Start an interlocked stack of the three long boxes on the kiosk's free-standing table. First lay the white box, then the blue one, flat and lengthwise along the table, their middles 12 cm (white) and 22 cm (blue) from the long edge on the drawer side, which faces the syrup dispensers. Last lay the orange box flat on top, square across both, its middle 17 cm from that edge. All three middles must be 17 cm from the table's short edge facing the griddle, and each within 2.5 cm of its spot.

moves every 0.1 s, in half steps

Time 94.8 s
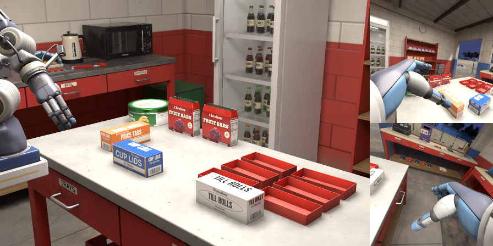C517 R426576514544588518532503405081t513490603i518589604m503590605r489590602e335494567 L367572678571537440430542442081t513510603i518411604m503411605r489410602e307497656

R498500499 L498498499
E509492
E533471
E566442
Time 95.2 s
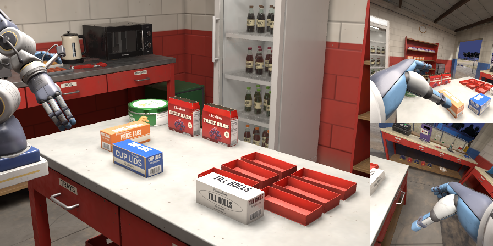C517 R426576514544588518532503405081t513490603i518589604m503590605r489590602e335494567 L367572678571537440430541442081t513510603i518411604m503411605r489410602e307497656

E599414
E621395
E630387
E622393
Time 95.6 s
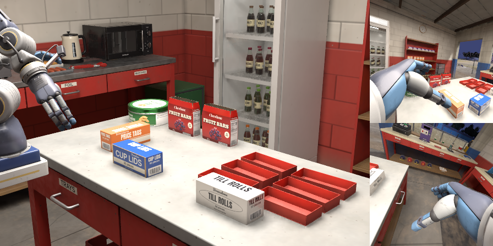C517 R426576514544588518532503405081t513490603i518589604m503590605r489590602e335494567 L367572679571537440430541442081t513510603i518411604m503411605r489410602e307497656

R499498498 E600413
E566443
hold
hold
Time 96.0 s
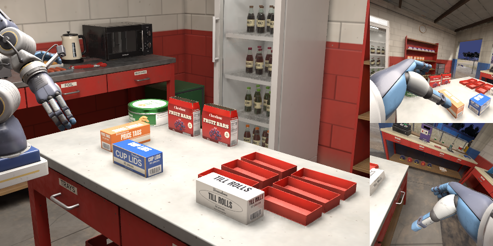C517 R426576514544588518532503405081t513490603i518589604m503590605r489590602e335494567 L367572678571537440430541442081t513510603i518411604m503411605r489410602e307497656

hold
hold
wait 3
E488507
E462525
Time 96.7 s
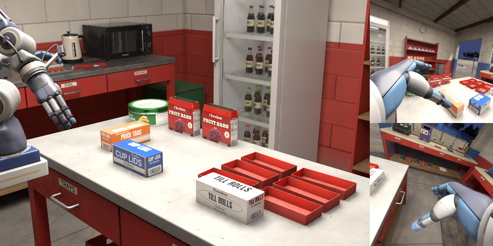C517 R426576514544588518532503405081t513490603i518589604m503590605r489590602e335494567 L367572678571537440430541442081t513510603i518411604m503411605r489410602e307497656

E429547
E399567
E383578
E384577
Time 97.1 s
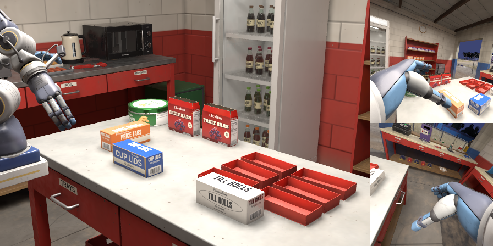C517 R426576514544588518532503405081t513490603i518589604m503590605r489590602e335494567 L367572678571537440430541442081t513510603i518411604m503411605r489410602e307497656

E403565
E437542
hold
hold
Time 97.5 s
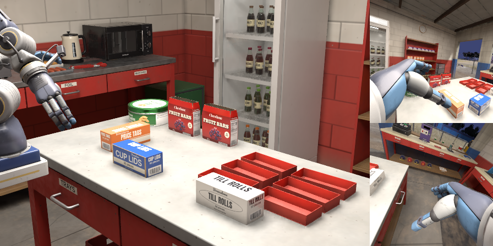C517 R426576514544588518532503405081t513490603i518589604m503590605r489590602e335494567 L367572678571537440430541442081t513510603i518411604m503411605r489410602e307497656

hold
hold
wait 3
R499498497
R504496498496496502500
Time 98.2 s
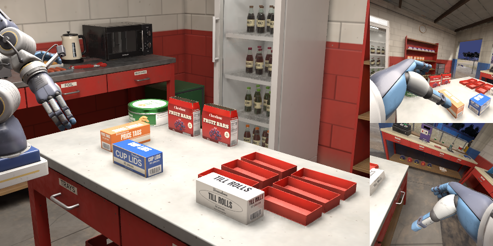C517 R426575514544588518532503405081t513490603i518589604m503590605r489590602e335494567 L367572678571537440430541442081t513510603i518411604m503411605r489410602e307497656

R509494497490492508500
R517492496484488511500
R525490495480482513500
R534492496476478518500e550490515
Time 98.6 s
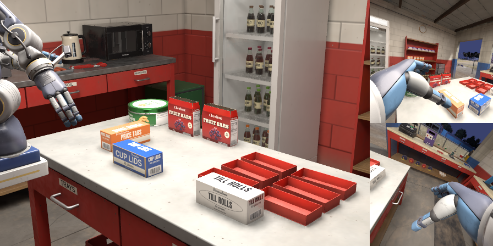C517 R430574513536593511541495409081t513490603i518589604m503590605r489590602e340493568 L367572678571537440430541442081t513510603i518411604m503411605r489410602e307497656

R542494498471474522500e562488519
R550498499468468527500e567490515
R558502502467464529500e573494509
R566510505466460530500e579498506
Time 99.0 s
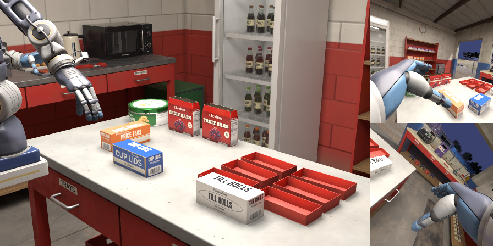C517 R440574513516599495563486424081t513490603i518589604m503590605r489590602e355491571 L367572678571537440430541442081t513510603i518411604m503411605r489410602e307497656

R573520509467456533500
R578532512469452537500
R583542515472448536500e593514481
R585552519473446535500e592520471
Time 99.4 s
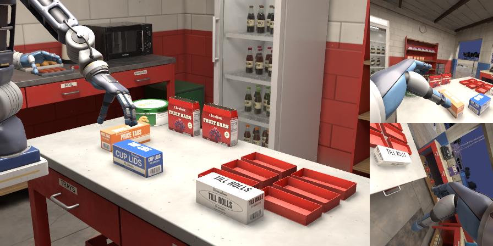C517 R457581516496596473589491456081t513490603i518589604m503590605r489590602e375493570 L367572679571537440430541442081t513510603i518411604m503411605r489410602e307497656

R586562522477446533500e590528463
R589570531482444529500e588536457
R585574534485442526500e581542448
R582574536490442522500e574546441
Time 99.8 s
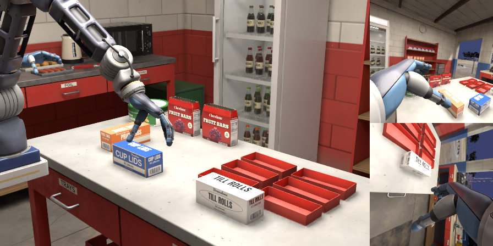C517 R476596521490588454599510497081t513490603i518589604m503590605r489590602e394500560 L367572678571537440430541442081t513510603i518411604m503411605r489410602e307497656

R578570538495446516500e566550435
R575562539496448509500e556554431
R570552536498452503500e546556429
R565542532501456498500e534558429
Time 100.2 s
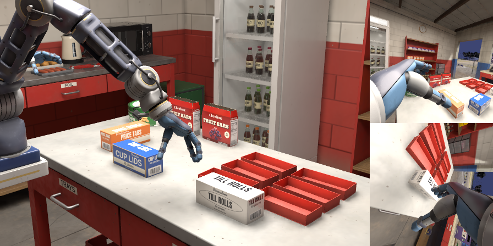C517 R493610530501586449592519534081t513490603i518589604m503590605r489590602e407512545 L367572678571537440430541442081t513510603i518411604m503411605r489410602e307497656

R563530528504460493500e526558431
R558516521504466491500e519556434
R552506512503472488500e511554438
R546498503503478485500e504550443
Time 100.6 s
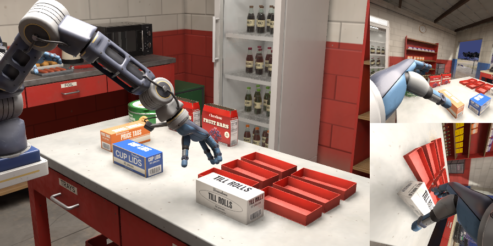C517 R507615535519586454581513558081t513490603i518589604m503590605r489590602e412525531 L367572678571537440430541442081t513510603i518411604m503411605r489410602e307497656

R540492497503482485500e499546450
R533486493503486485500e498540456
R528484490501488487500e495536463
R522484488500492488500e495528471
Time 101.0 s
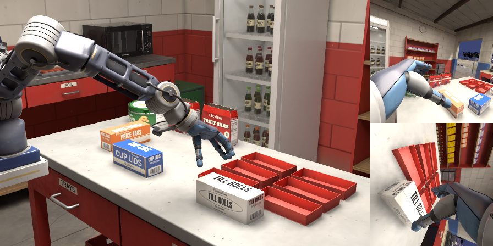C517 R515613535532585458575505566081t513490603i518589604m503590605r489590602e412534521 L367572678571537440430541442081t513510603i518411604m503411605r489410602e307497656

R514488490501496491500
R508492491502498494500
R503494495
hold
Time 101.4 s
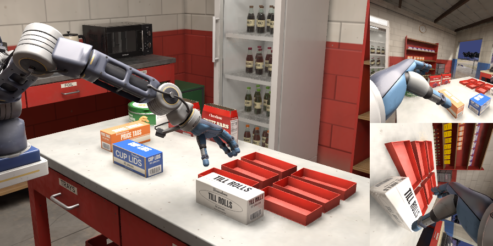C517 R519611533538583459573500569081t513490603i518589604m503590605r489590602e411537518 L367572678571537440430541442081t513510603i518411604m503411605r489410602e307497657

hold
hold
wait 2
R496498500
R496496500
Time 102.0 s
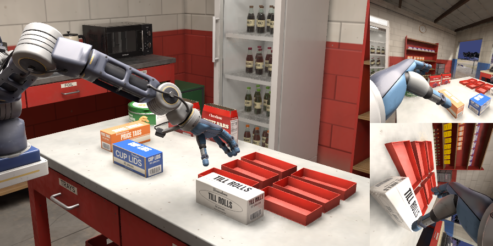C517 R518611533538583459573500569081t513490603i518589604m503590605r489590602e411536518 L367572678571537440430541442081t513510603i518411604m503411605r489410602e307497657

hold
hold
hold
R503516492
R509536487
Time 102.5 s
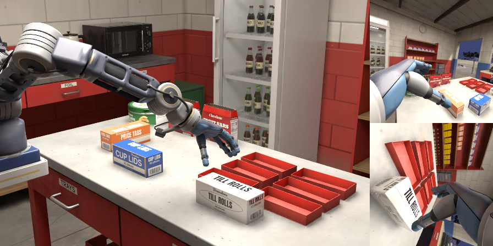C517 R519612532538583459573500568081t513490603i518589604m503590605r489590602e411537518 L367572678571537440430541442081t513510603i518411604m503411605r489410602e307497657

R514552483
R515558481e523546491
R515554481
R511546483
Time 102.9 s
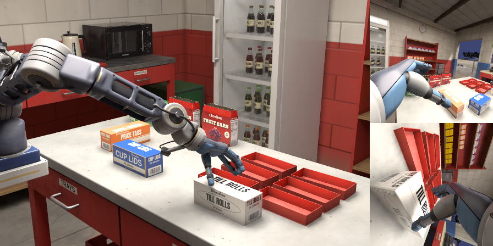C517 R522625529538583459573500568081t513490603i518589604m503590605r489590602e416546516 L367572678571537440430541442081t513510603i518411604m503411605r489410602e307497656

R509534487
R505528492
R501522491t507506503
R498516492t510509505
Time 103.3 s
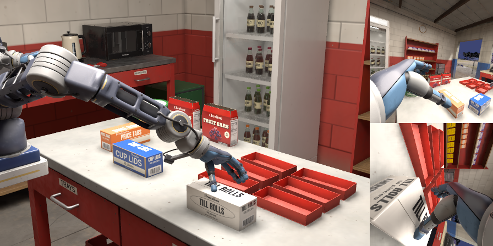C517 R524629528538583458573501568081t504482599i518589604m503590605r489590602e419549517 L367572679571537440430541442081t513510603i518411604m503411605r489410602e307497657

Rt513512506
Rt515513506
Rt516515506
R496504495t517516506
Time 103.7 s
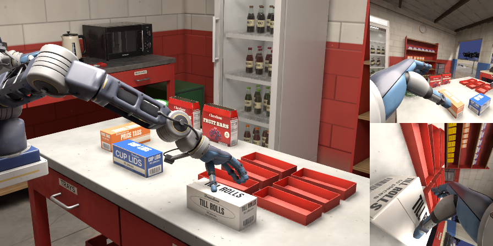C517 R524628527537582457573502568081t505483599i518589604m503590605r489590602e419549517 L367572678571537440430541442081t513510603i518411604m503411605r489410602e307497657

R496494495t518517506
R494480494t518517505
R490470493505496496500t516516504
R482466488t512512503
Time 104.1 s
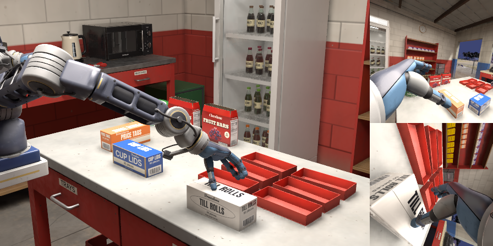C517 R523624526538583458572501569081t520496605i518589604m503590605r489590602e416548514 L367572678571537440430541442081t513510603i518411604m503411605r489410602e307497656

R474472478504496498500t505506501
R474492474t492493499
R477516476500498500500t489489498
R488526482t490489497
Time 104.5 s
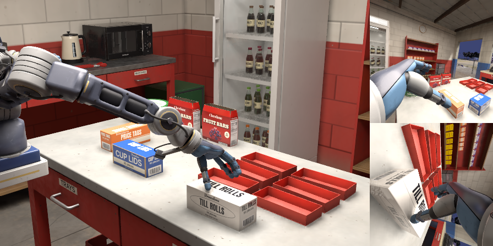C517 R518623521539583460571500570081t518496605i518589604m503590605r489590602e410549509 L367572678571537440430541442081t513510603i518411604m503411605r489410602e307497656

R493528486
R497526491t497497499e501522491
R500520493e503522492
R500516496e504514498
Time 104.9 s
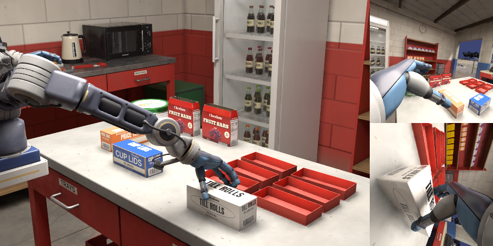C517 R518629519539583460571500570081t513489603i518589604m503590605r489590602e410553507 L367572678571537440430541442081t513510603i518411604m503411605r489410602e307497656

R499512497e504508500
Re503506499
hold
hold
Rt500505501i500495501m500494500r500494500
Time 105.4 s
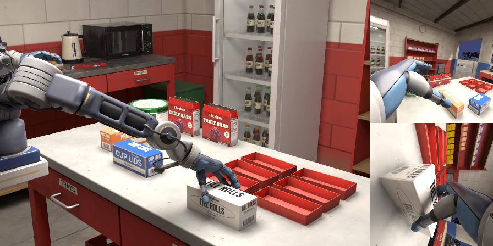C517 R518631519539583460571500571081t512489603i518589604m503590605r489590602e411554507 L367572678571537440430541442081t513510603i518411604m503411605r489410602e307497656

Rt500512501i500488501m500488500r500488500
Rt500511501i500486501m500488500r500488500
Rt500502500i500494500m500498500r500495500
R498498499t500506502i500500501
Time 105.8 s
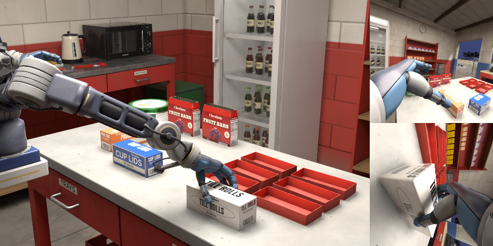C517 R518631519539583460571500571068t513498604i518578605m503579605r490579602e411554507 L367572678571537440430541442081t513510603i518411604m503411605r489410602e307497656

Rt500515502i500497501m500501500
R498496499t500522502i500493502m500497500
R498492499t501519501i500490501r500497500 L492500505
R498484499t501518500i499487501m500495500r500495500 L486500510500498500500
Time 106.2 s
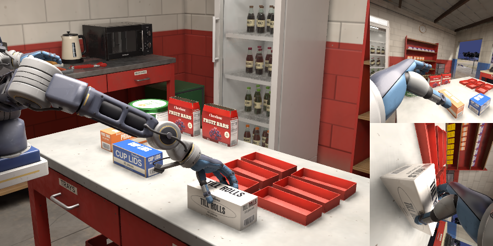C517 R518630518539583460571500571066t513502606i518581606m503580605r489580602e410554507 L366572679571537440430541442081t513510603i518411604m503411605r489410602e307497657

R497474501i499486501 L479498518500496500500
R494470506r500495500 L473498523500494500500
R488464518r500495500 L467498529500492500500
R482460531 L463498535500490500500
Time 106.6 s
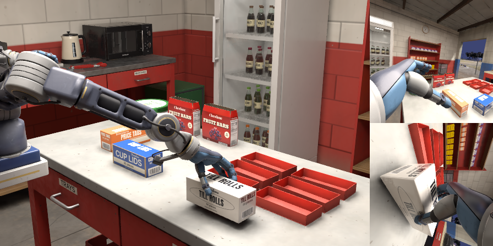C517 R517624520539583460571500571065t513502605i517579606m503579605r489579602e409550508 L361572684574537444432541439081t513510603i518411604m503411605r489410602e305497658

R473460545 L459500538501488498500
R467460555e492424542 L458500539501486498500
R462458566e483442527 L458498539500484500500
R457460577e476460511 L459498538500486500500
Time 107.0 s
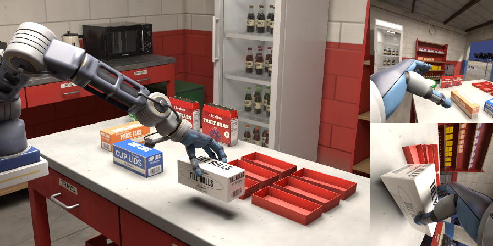C517 R510616532539583460571501571065t513501605i517579606m503579605r489578602e407535516 L353572693579537452439542432081t513510603i518411604m503411605r489410602e302498659

R453462584t499518500i500489501r501495500e474474500 L463498535500488500500
R449464586e477480499 L465500532500488500500
R447466590e482480505 L469498530500490500500
R448470592500502500500e491478511 L474498526500494500500
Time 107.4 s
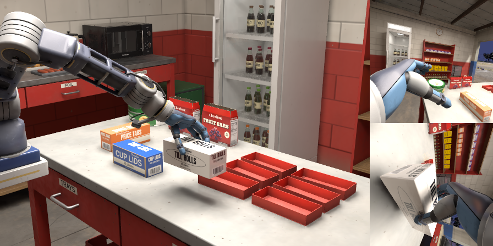C517 R501609549539583460571500571065t513501605i518579606m503579605r490578602e402530516 L346572700583537458445542428081t513510603i518411604m503411605r489410602e299499661

R446474591e497480515 L477500521500494500500
R445478593e501480520 L480500516
R444484595e508482524 L485498512500498500500
R442486593e514480530 L488498507500498500500
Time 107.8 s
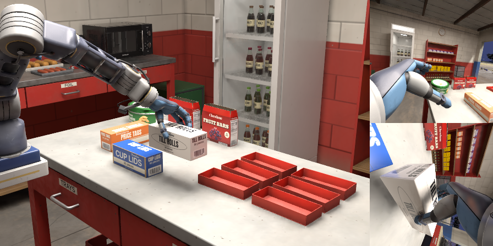C517 R488604572539583459572501570065t513501605i518579606m503579605r490578602e402526520 L342572705584537461448541426081t513510603i518411604m503411605r489410602e297500663

R443488592e519482536 L493498503
R440492592e524484540
R439496591t498518500e530486546 L498498499
R437498590e533486552
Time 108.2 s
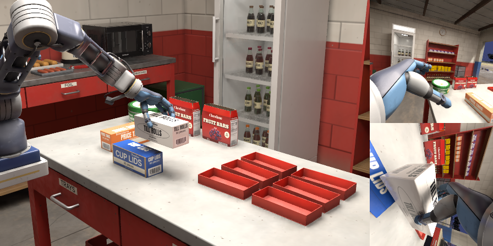C517 R475603593539583459572501570065t513501605i518579606m503579605r490578602e407522529 L341572706585537462448541425081t513510603i518411604m503411605r489410602e297500663

R435500589
R435500589
R432500587
R430502583
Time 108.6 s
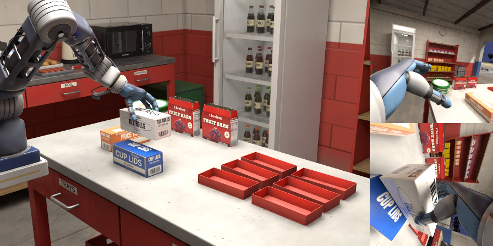C517 R460603612539583459572501570065t512501605i518579606m503579605r490579602e415519544 L341572706585537462448541425081t513510603i518411604m503411605r489410602e297501663

R426502581502502501500
R421502578e529496588
R417500573e524498589
R415500569e515496595
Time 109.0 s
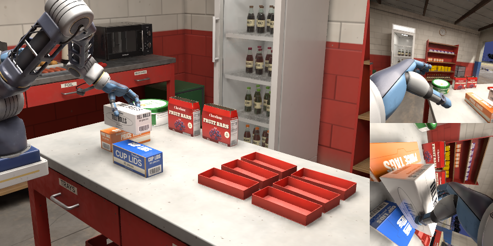C517 R443604629538583460572500569065t512501605i518579606m503579605r490579602e420517563 L341572706585537462448541425081t513510603i518411604m503411605r489410602e297500663

R411500564e505496599
R407498559e498496599
R403496551e490496596
R401496543e484498595
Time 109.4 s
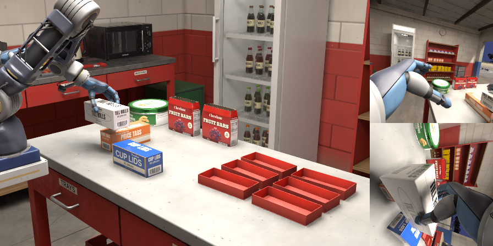C517 R423604643538583460572500569065t512501605i518579606m503579605r490579602e420516584 L341572706585537462448541425081t513510603i518411604m503411605r489410602e297500663

R399498535e476500592
R402500530t500517500r500494501e473502590
R408506524e472510587
R415516521
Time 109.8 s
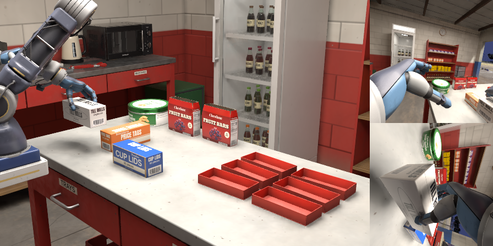C517 R404605649539583460572500569065t512501605i518578606m503579605r490578602e415517604 L341572706585537462448541425081t513510603i518411604m503411605r489410602e297500663

R427526522r500496500
R438536522
R453544525500502500500e483544582
R465550525e490552574
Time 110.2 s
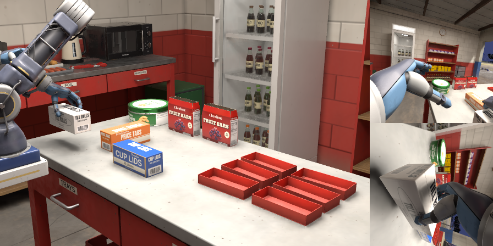C517 R388613655538583459573500569065t512501605i518578606m503579605r490578602e409523623 L341572706585537462448541425081t513510603i518411604m503411605r489410602e297500663

R476552523e493552562
R484550521
R491542518
R495534511
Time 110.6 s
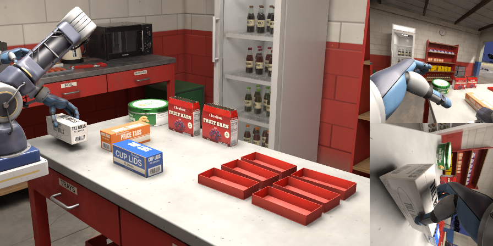C517 R384624660538583459573500568065t512501605i518578606m503579605r490578602e407533634 L341572706585537462448541425081t513510603i518411604m503411605r489410602e297500663

R498518506
hold
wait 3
R499498497
L498498496
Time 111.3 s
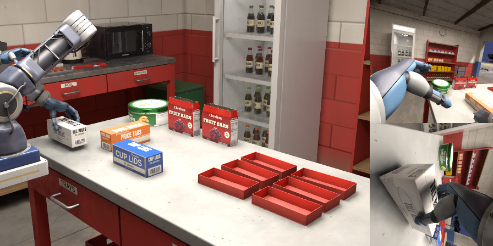C517 R384627660538583459573500569065t512501605i518578606m503579605r490578602e407535636 L341572706585537462448541425081t513510603i518411604m503411605r489410602e297500663

hold
R499498497
L499498497
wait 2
R500506496
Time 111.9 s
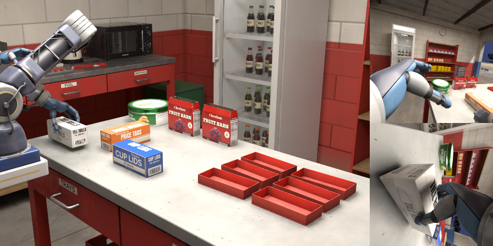C517 R384627660538583459573500569065t512501605i518578606m503579605r490578602e407535636 L341572705585537462448541425081t513510603i518411604m503411605r489410602e297500662

R500516496500498500500
R500516496
R501512498t500513500i500492500m500498500
R501508498t500504500i500497500m500499500r500499500
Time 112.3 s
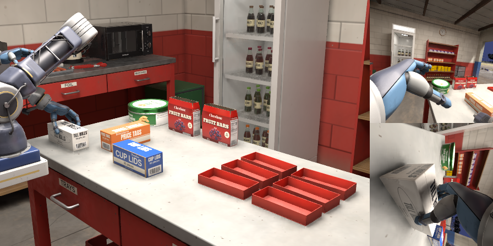C517 R385630660538583459572501569065t512501605i518578606m503579605r490578602e408538638 L341572705585537462448541425081t513510603i518411604m503411605r489410602e297500662

Rt500499500i500501500m500501500r500501500
Rt500497500i500504500m500504500r500504500
R498500499t500496500i500505500m500506500r500505500 L499498497
Rt500492499i500506500m500510500r500511500
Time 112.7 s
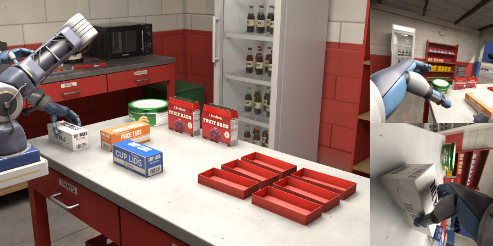C517 R385631660538583459572500569073t512496604i518583605m503582605r489582602e408538638 L341572705585537462448541425081t513510603i518411604m503411605r489410602e297500662

Rt501491498i500508498r500508500
Rt501492498i500507498
Ri500505498m500501500
R499498497t500500501i500501500
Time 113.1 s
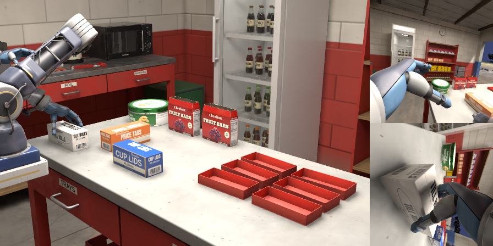C517 R385631660538583459572501569081t513487602i518591603m503590605r489589602e408538638 L341572705585537462448541425081t513510603i518411604m503411605r489410602e297500662

Ri500498501
R499494497
R500476500e503488488
R508458503502500501500e508472472
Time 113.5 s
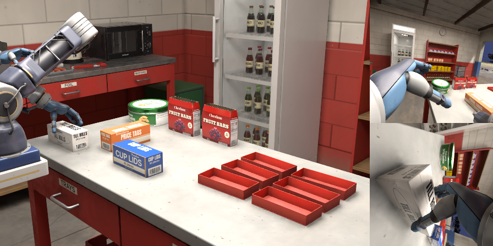C517 R385628660538583460572501569081t513489603i518590604m503590606r489589602e408537637 L341572705585537462448541425081t513510603i518411604m503411605r489410602e297500662

R539448499507500504500e531454434
R570448491514500511500
R592458479520500517500
R601470470522500521500e564464346
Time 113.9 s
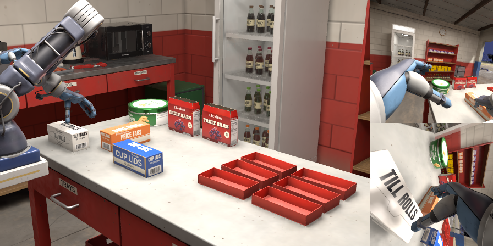C517 R401618658529591469572500569081t513489603i518590604m503590606r489589602e417526616 L341572705585537462448541425081t513510603i518411604m503411605r489410602e297500662

R599480461524500522500e559482335
R593484455525502523500e546494330 L499498497
R587486449527502525500e532508325
R584488447529500526500
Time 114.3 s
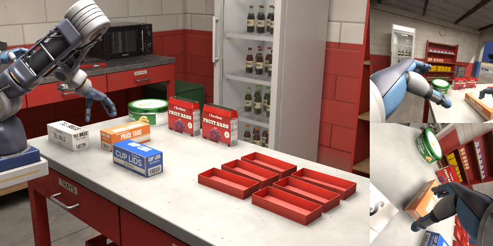C517 R421615650511599487572501569081t513489603i518590604m503590606r489589602e428524579 L341572705585537462448541425081t513510603i518411604m503411605r489410602e297500662

R582490443529500526500
R577490440527502525500
R572492437527502525500
R569494433527502525500
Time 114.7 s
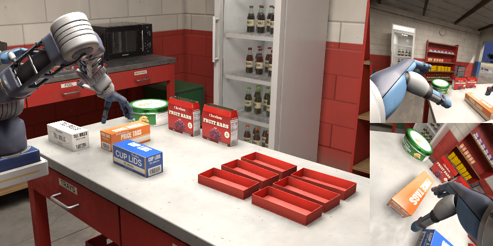C517 R435614639494600505572501569081t513489603i518590604m503590606r489589602e426532544 L341572705585537462448541425081t513510603i518411604m503411605r489410602e297500662

R567494429529500526500
R565494425529500526500e455538400
R564494420527500525500e462566400
R563492414525500523500e469610397
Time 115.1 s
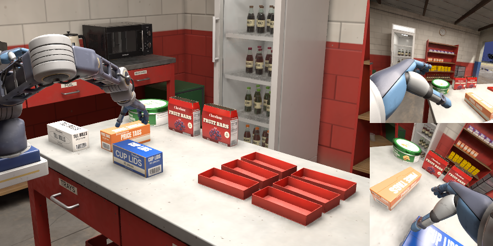C517 R451612622473592528573500568081t513489603i518590604m503590606r489589602e418542520 L341572705585537462448541425081t513510603i518411604m503411605r489410602e297500662

R555494407525500521500e468640403
R547498404523500520500e464640422
R535504408518498516500
R523510417514498511500
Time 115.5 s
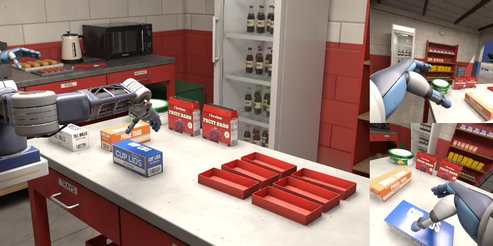C517 R461612602461582542573500568081t513489603i518590604m503590606r489589602e410570503 L341572705585537462448541425081t513510603i518411604m503411605r489410602e297500662

R509516439507500507500
R496522462
R490516482
hold
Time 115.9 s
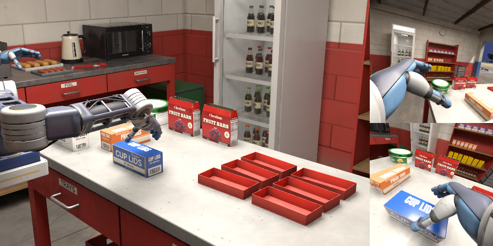C517 R461616595459580544573500568081t513489603i518590604m503590606r489589602e405578498 L341572705585537462448541425081t513510603i518411604m503411605r489410602e297500662

R498500499
hold
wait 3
R497498501
hold
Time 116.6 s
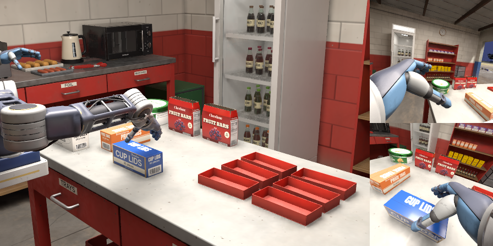C517 R461616595459580543573500568081t513489603i518590604m503590606r489589602e405578498 L341572705585537462448541425081t513510603i518411604m503411605r489410602e297500662

hold
R493510503
R489524510e501520498
R485536512e502522501 Le498500499
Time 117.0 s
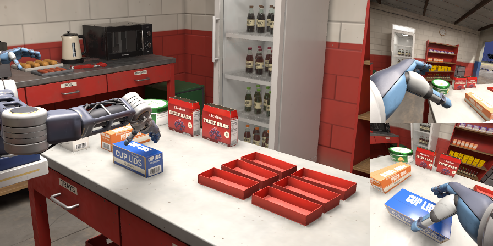C517 R459620597459580544573500568081t513489603i518590604m503590606r489589602e405579499 L341572705585537462448541425081t513510603i518411604m503411605r489410602e297500663

R484542514
R485538512
R489530510
R490524508
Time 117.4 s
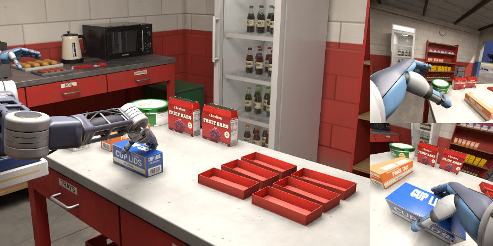C517 R457628599459580544573500568081t513489603i518590604m503590606r489589602e405582499 L341572705585537462448541425081t513510603i518411604m503411605r489410602e297500662

R492518505
R494510501
hold
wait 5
R499498497
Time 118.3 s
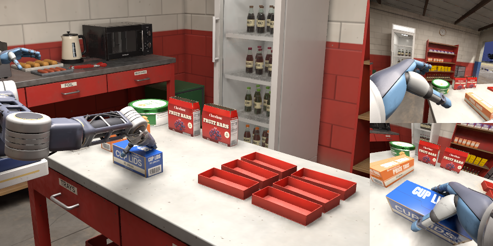C517 R456630600459580543573500568081t513489603i518590604m503590606r489589602e406583499 L341572705585537462448541425081t513510603i518411604m503411605r489410602e297500662

hold
hold
hold
Rt500516502i500488502m500488500r500489500
hold
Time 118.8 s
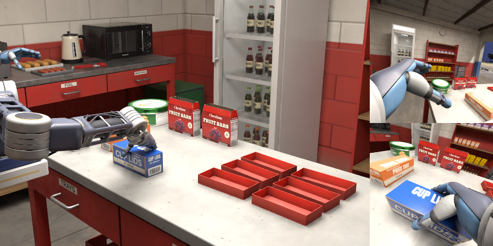C517 R456630600459580543573500568081t513492604i518587605m503587606r489587602e406583499 L341572705585537462448541425081t513510603i518411604m503411605r489410602e297500662

Rt500513501i500487501m500489500r500489500
Rt500499500i500502500m500502500r500496500
Rt500506501i500499501m500501500r500499500
Rt500516501i500495501m500499500r500499500
Rt500521501i500490501m500495500r500497500
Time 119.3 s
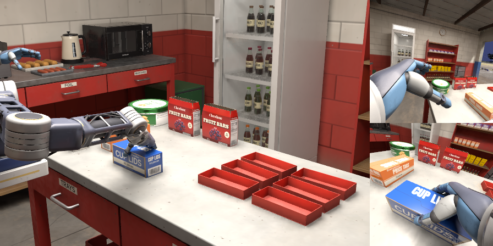C517 R456630600459580544573500568069t513499605i518581606m503581606r489579602e406583499 L341572705585537462448541425081t513510603i518411604m503411605r489410602e297500662

Ri500490501
R499488502t500519500i500489501m500494500r500495500
R501472503
R503454514e510480507
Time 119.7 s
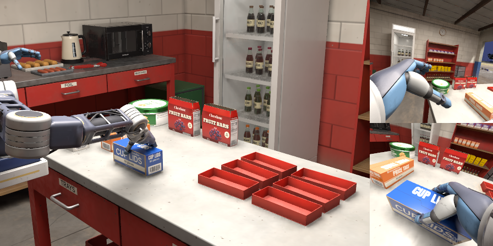C517 R456629600459580543573500568065t513502605i518580606m503580606r489579602e406581499 L341572705585537462448541425081t513510603i518411604m503411605r489410602e297500662

R506438528
R501428546
R495422563
R487422575e539434539
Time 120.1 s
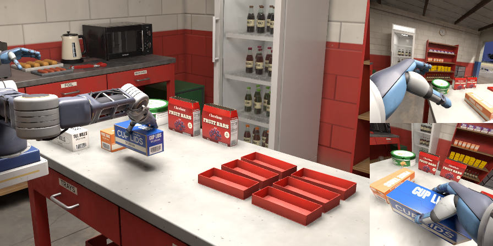C517 R457613610459580543573500568065t513502605i518579606m503579606r489579602e412570504 L341572705585537462448541425081t513510603i518411604m503411605r489410602e297500662

R478428581
R470434583
R465438584
R460442584e524424558
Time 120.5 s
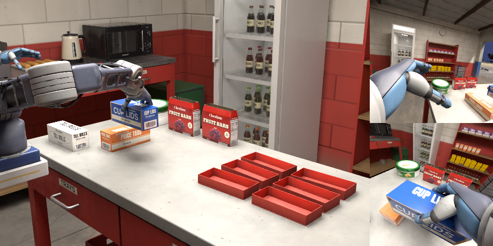C517 R451599628459580543573500568065t513502605i518579606m503579606r489579602e419553515 L341572705585537462448541425081t513510603i518411604m503411605r489410602e297500662

R455446585e518424564
R450452585
R443458585
R439464584
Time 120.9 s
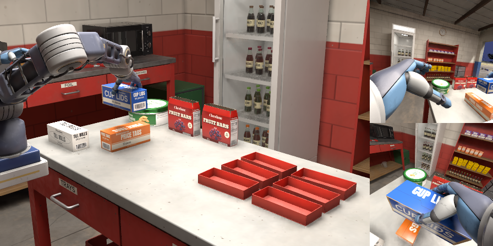C517 R440588647459580543573500568065t513502605i518579606m503579606r489579602e421535531 L341572705585537462448541425081t513510603i518411604m503411605r489410602e297500662

R435470582e485412590
R431480581
R426496578
R427512569
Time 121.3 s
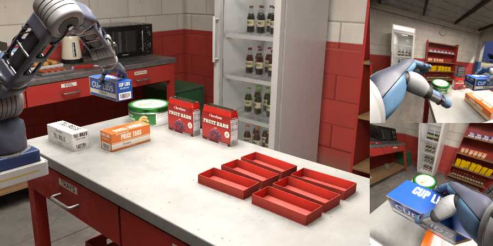C517 R425585666459580543573500568065t513502605i518579606m503579606r489579602e413513554 L341572705585537462448541425081t513510603i518411604m503411605r489410602e297500662

R433528552500498500500
R441534540e417442625
R450544530e443470603
R458556518e476494585
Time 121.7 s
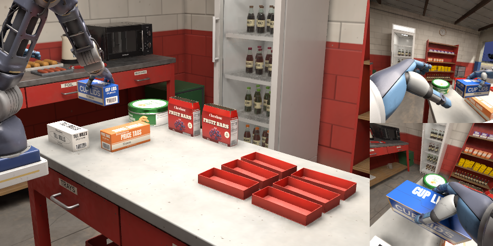C517 R412593675458580543572501569065t513502605i518579606m503579606r489579602e396500581 L341572705585537462448541425081t513510603i518411604m503411605r489410602e297500662

R462568511e506510573
R466584504500502500500e528526575
R472596499r501495501
R482592495
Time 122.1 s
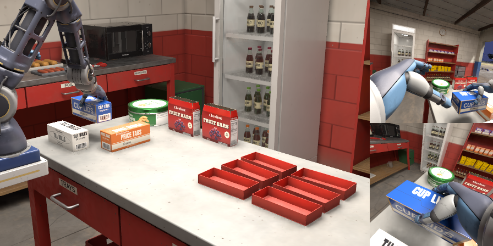C517 R405611677459580543573500569065t513502605i518579606m503579606r489579602e401505598 L341572705585537462448541425081t513510603i518411604m503411605r489410602e297500662

R489578495
R493558496
R498540496
R499520497
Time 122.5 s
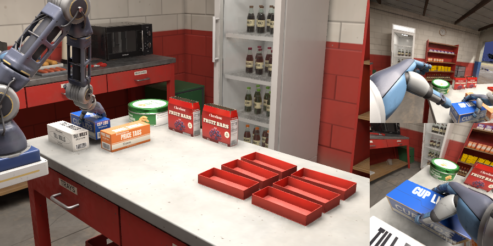C517 R403625677459580543573500568065t513502605i518579606m503579606r490579603e410514607 L341572705585537462448541425081t513510603i518411604m503411605r489410602e296500662

hold
Rt500518500r500496500
hold
R498498499
R499508497501498498500
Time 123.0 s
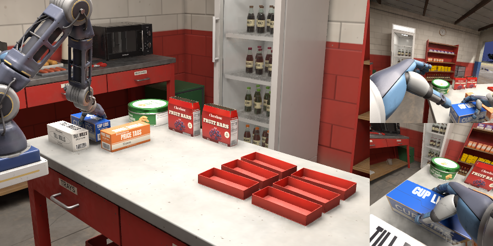C517 R403626677459580543573501569065t513502605i518579606m503579606r489579602e410515608 L341572705585537462448541425081t513510603i518411604m503411605r489410602e296500662

R500516496
R500516496
R500512496t500512500i500493501m500496500r501497500
R499506497t500504500i500498500m500499500r500499500
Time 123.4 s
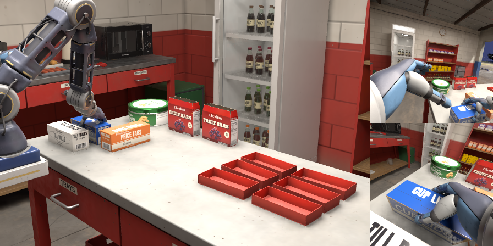C517 R404630676459580543572500569065t513502605i518579606m503579606r489579602e413518610 L341572705585537462448541425081t513510603i518411604m503411605r489410602e297500662

R498502499t500499500i500501500m500501500r500501500
Rt500497500i500503500m500504500r500504500
Rt500495500i500504500m500507500r500507500
Rt499491499i500507499m500509500r500510500
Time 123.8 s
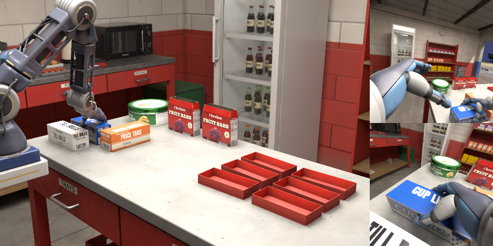C517 R404630676459580543572500569073t513498605i518584606m503583606r489583602e413518610 L341572705585537462448541425081t513510603i518411604m503411605r489410602e297500662

Rt499490498i500507498r500507500
Rt499492498i500506498
R499496497t500497499i500502499
R505486496500508500500t501500500
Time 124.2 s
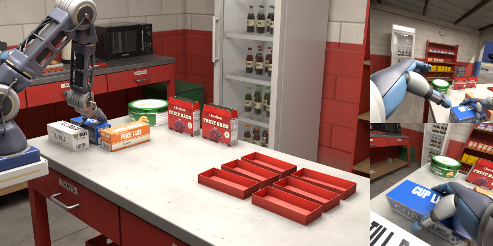C517 R404630676459580543572500569081t512488603i518590604m503590606r489590602e413518610 L341572705585537462448541425081t513510603i518411604m503411605r489410602e297500662

R512476493500516500500t500502501i500499501
R520470491500524500500t500501500
R526468493500532500500
R527470491500536500500
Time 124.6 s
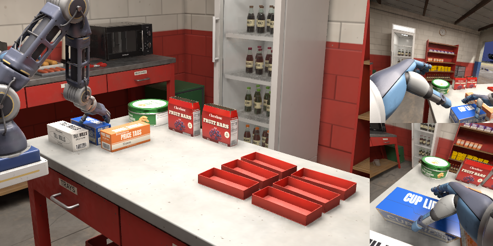C517 R408625675467580550583500555081t512489603i518588605m503590606r489590602e407513609 L341572705585537462448541425081t513510603i518411604m503411605r489410602e296500662

R526474489500536500500
R526478489500536500500
R524480489500536500500
R523484486500536500500
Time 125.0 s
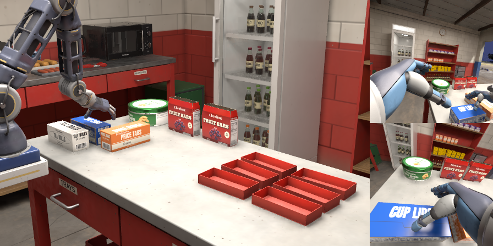C517 R415620673481580557595500530081t512489603i518588605m503590606r489590602e398508610 L341572705585537462448541425081t513510603i518411604m503411605r489410602e297500662

R523484486501536498500
R521484485501538498500
R521484485500538500500
R523486484500536500500
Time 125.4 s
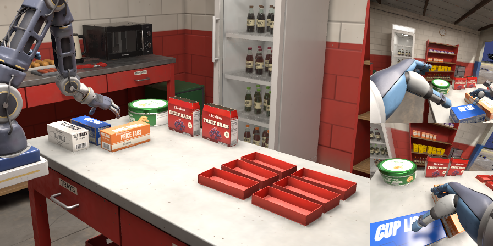C517 R420617671496580560600500506081t512489603i518588605m503590606r489590602e392505611 L341572705585537462448541425081t513510603i518411604m503411605r489410602e297500662

R521488482500536500500
R521488482500536500500
R519488481500536500500
R520488480500538500500
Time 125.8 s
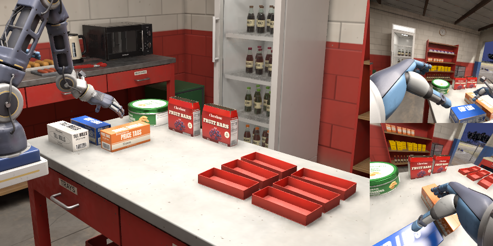C517 R426614667514580558597500476081t512489603i518588605m503590606r489590602e387504613 L341572705585537462448541425081t513510603i518411604m503411605r489410602e297500662

R521488478498538499500
R520490477498536499500
R521492475500536500500
R522492469500536500500
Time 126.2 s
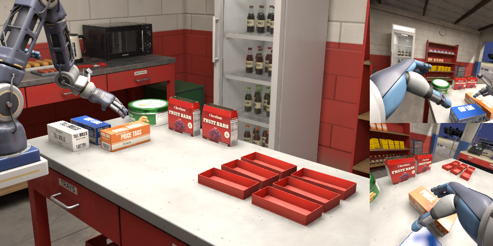C517 R431612662530580552586500449081t512489603i518588605m503590606r489590602e385504615 L341572705585537462448541425081t513510603i518411604m503411605r489410602e297500662

R520494465500536500500
R516500465500532500500
R512508467500526500500
R509516475500518500500
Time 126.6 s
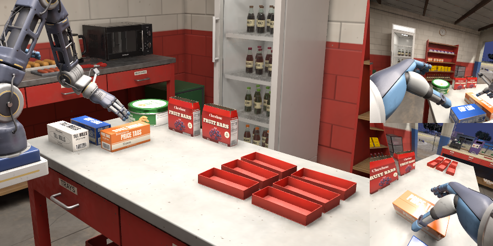C517 R435612656540580544573500432081t512489603i518588605m503590606r489590602e385505616 L341572705585537462448541425081t513510603i518411604m503411605r489410602e297500662

R506520483500510500500
R501514491
hold
hold
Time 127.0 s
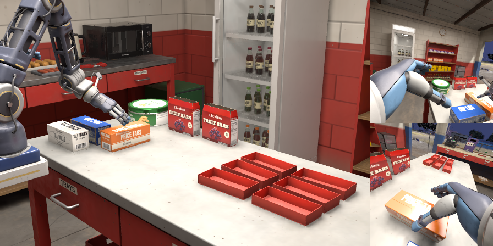C517 R436616653543580541569500427081t512489603i518588605m503590606r489590602e387507618 L341572705585537462448541425081t513510603i518411604m503411605r489410602e297500662

R500500500
R503512502
R508524505
R512536508
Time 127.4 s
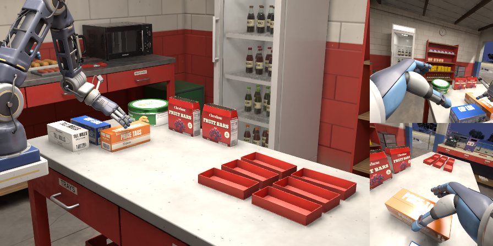C517 R438620654543580541569500427081t512489603i518588605m503590606r489590602e389509621 L341572705585537462448541425081t513510603i518411604m503411605r489410602e297500662

R512542510
R512538510
R509532508
R507524507
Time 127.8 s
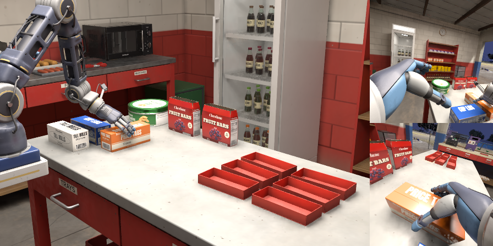C517 R440628656543580541569500427081t512489603i518588605m503590606r489590602e394516627 L341572705585537462448541425081t513510603i518411604m503411605r489410602e297500662

R505518503
R502508501
hold
hold
hold
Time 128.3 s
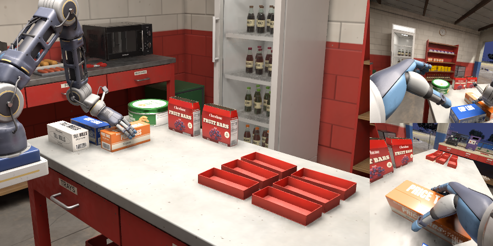C517 R441630657543580541569500427081t512489603i518588605m503590606r489590602e395518629 L341572705585537462448541425081t513510603i518411604m503411605r489410602e297500662

Rt500514502i500488501m500488500r500488500
hold
Rt500507502r500489500
Rt500502502i500499500m500502499r500501500
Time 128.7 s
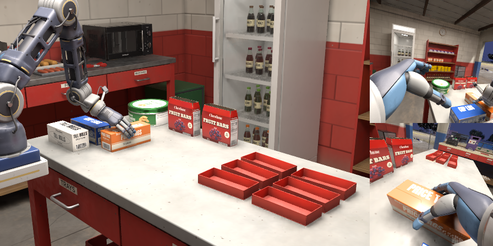C517 R441630657543580541569500427077t513492603i518581605m503582606r489581602e395518629 L341572705585537462448541425081t513510603i518411604m503411605r489410602e297500662

Rt500511504i500496502m501500500r500499500
Rt500519504i500492502m501497500r500499500
R499492497t500519503i499489502m500495501r500498500
R499478497t500517502i499486501m500494500r500496500
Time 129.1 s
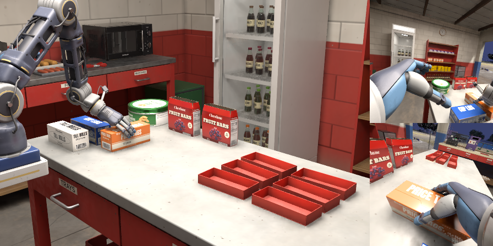C517 R441629657543580541569500427069t512500606i518581606m503581606r489582602e395518629 L341572705585537462448541425081t513510603i518411604m503411605r489410602e297500662

R498458499m500494500
R496440500r501495500
R491424499
R483412501r501495501
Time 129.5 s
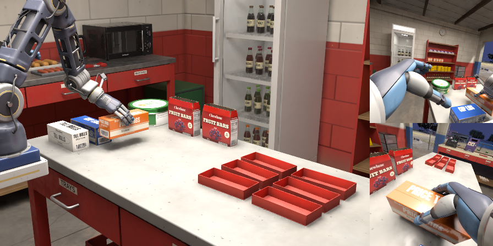C517 R439615657543580541569500427068t513500606i517580606m503580606r489580602e389509621 L341572705585537462448541425081t513510603i518411604m503411605r489410602e297500662

R467410507
R447416511
R431430515
R419448519t499514501i500488501r500497500
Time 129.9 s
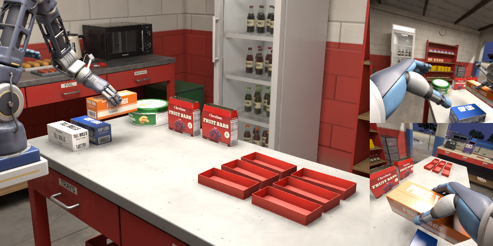C517 R427599660543580541569500427068t513500606i517580606m503580606r490580603e378500610 L341572705585537462448541425081t513510603i518411604m503411605r489410602e296500662

R410468521
R405484522
R403502521
R406518520
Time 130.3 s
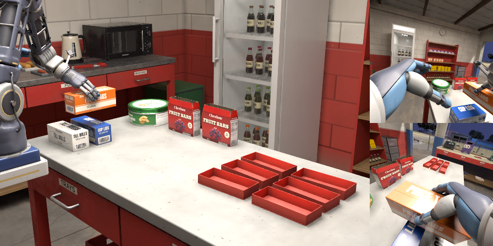C517 R406597665543580541569500427066t512500606i518579606m503580606r489580602e370499611 L341572705585537462448541425081t513510603i518411604m503411605r489410602e297500662

R421530518
R441540514e502526549
R461542508
R482538502r500496500
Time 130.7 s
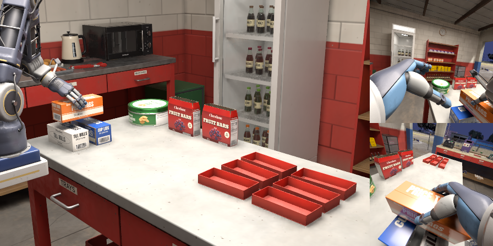C517 R395606668543580541569500427066t512500606i518579606m503580606r489580602e370504621 L341572705585537462448541425081t513510603i518411604m503411605r489410602e297500662

R494526498
hold
R499500497
hold
hold
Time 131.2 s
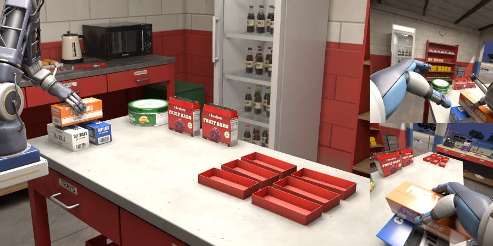C517 R395609668543580541569500427066t512500606i518579606m503580606r489580602e370506624 L341572705585537462448541425081t513510603i518411604m503411605r489410602e297500662

R501506498500502500500t501513502r500495500
R502516497500504500500
R501518498
R501512498t500511502i500492501m500497500r500497500
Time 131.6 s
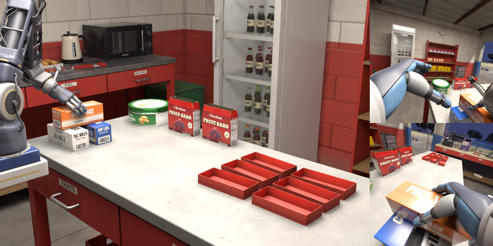C517 R395612668544580540567500426070t512497605i518579606m503580606r489579602e371508627 L341572705585537462448541425081t513510603i518411604m503411605r489410602e297500662

R499508497t500505501i500497500m500499500r500499500
Rt500501500i500501500m500501500r500501500
Rt499499500i500503500m500503500r500503500
Rt499498499m500505500r500505500
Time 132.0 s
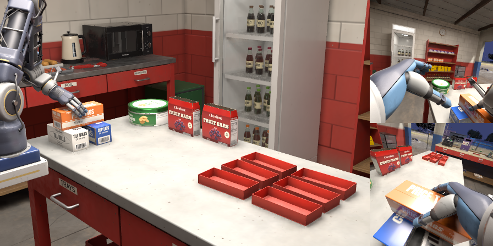C517 R395613668544580540567500426073t513496605i518581606m503581606r489581602e371508627 L341572705585537462448541425081t513510603i518411604m503411605r489410602e297500662

R498500499t499496499i500507499m500509500r500508500
Rt500495499i500508498
Ri500507498r500505500
R498494496i500502499
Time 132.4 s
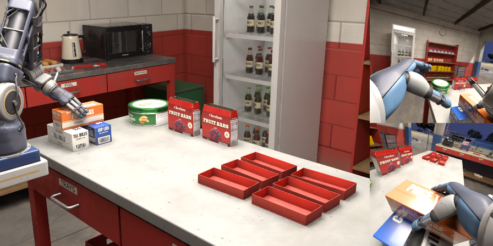C517 R395613668544580540568500426081t512491604i518590604m503590606r489589602e371508628 L341572705585537462448541425081t513510603i518411604m503411605r489410602e297500662

R492478490
R484458485i500499501
R475436477
R467420469500498500500
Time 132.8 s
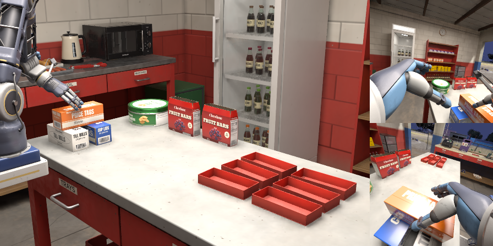C517 R391602664544580540568500426081t513490603i518589604m503590606r489590602e368503620 L341572705585537462448541425081t513510603i518411604m503411605r489410602e297500662

R465418466500494500500
R467428467500494500500
R472446473500496500500
R479464481
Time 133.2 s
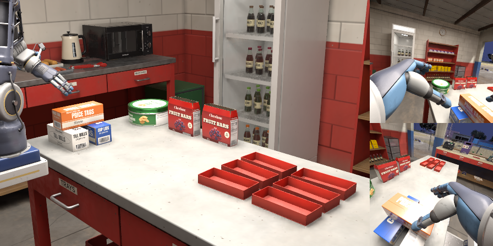C517 R385589659542580542570500429081t513490603i518587605m503590606r489590602e362495603 L341572705585537462448541425081t513510603i518411604m503411605r489410602e297500662

R488482490
R496494495
hold
hold
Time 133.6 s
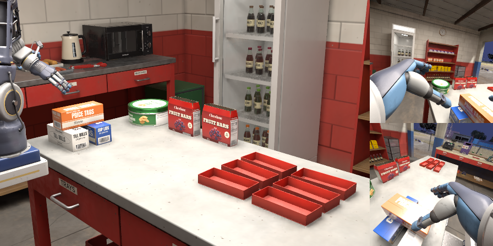C517 R384587657542580542570500429081t513490603i518587605m503590606r489590602e361494600 L341572705585537462448541425081t513510603i518411604m503411605r489410602e297500662

hold
hold
hold
hold
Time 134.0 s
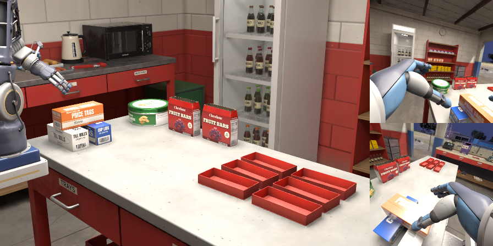C517 R384587657542580542570500429081t513490603i518587605m503590606r489590602e361494600 L341572705585537462448541425081t513510603i518411604m503411605r489410602e297500662

done
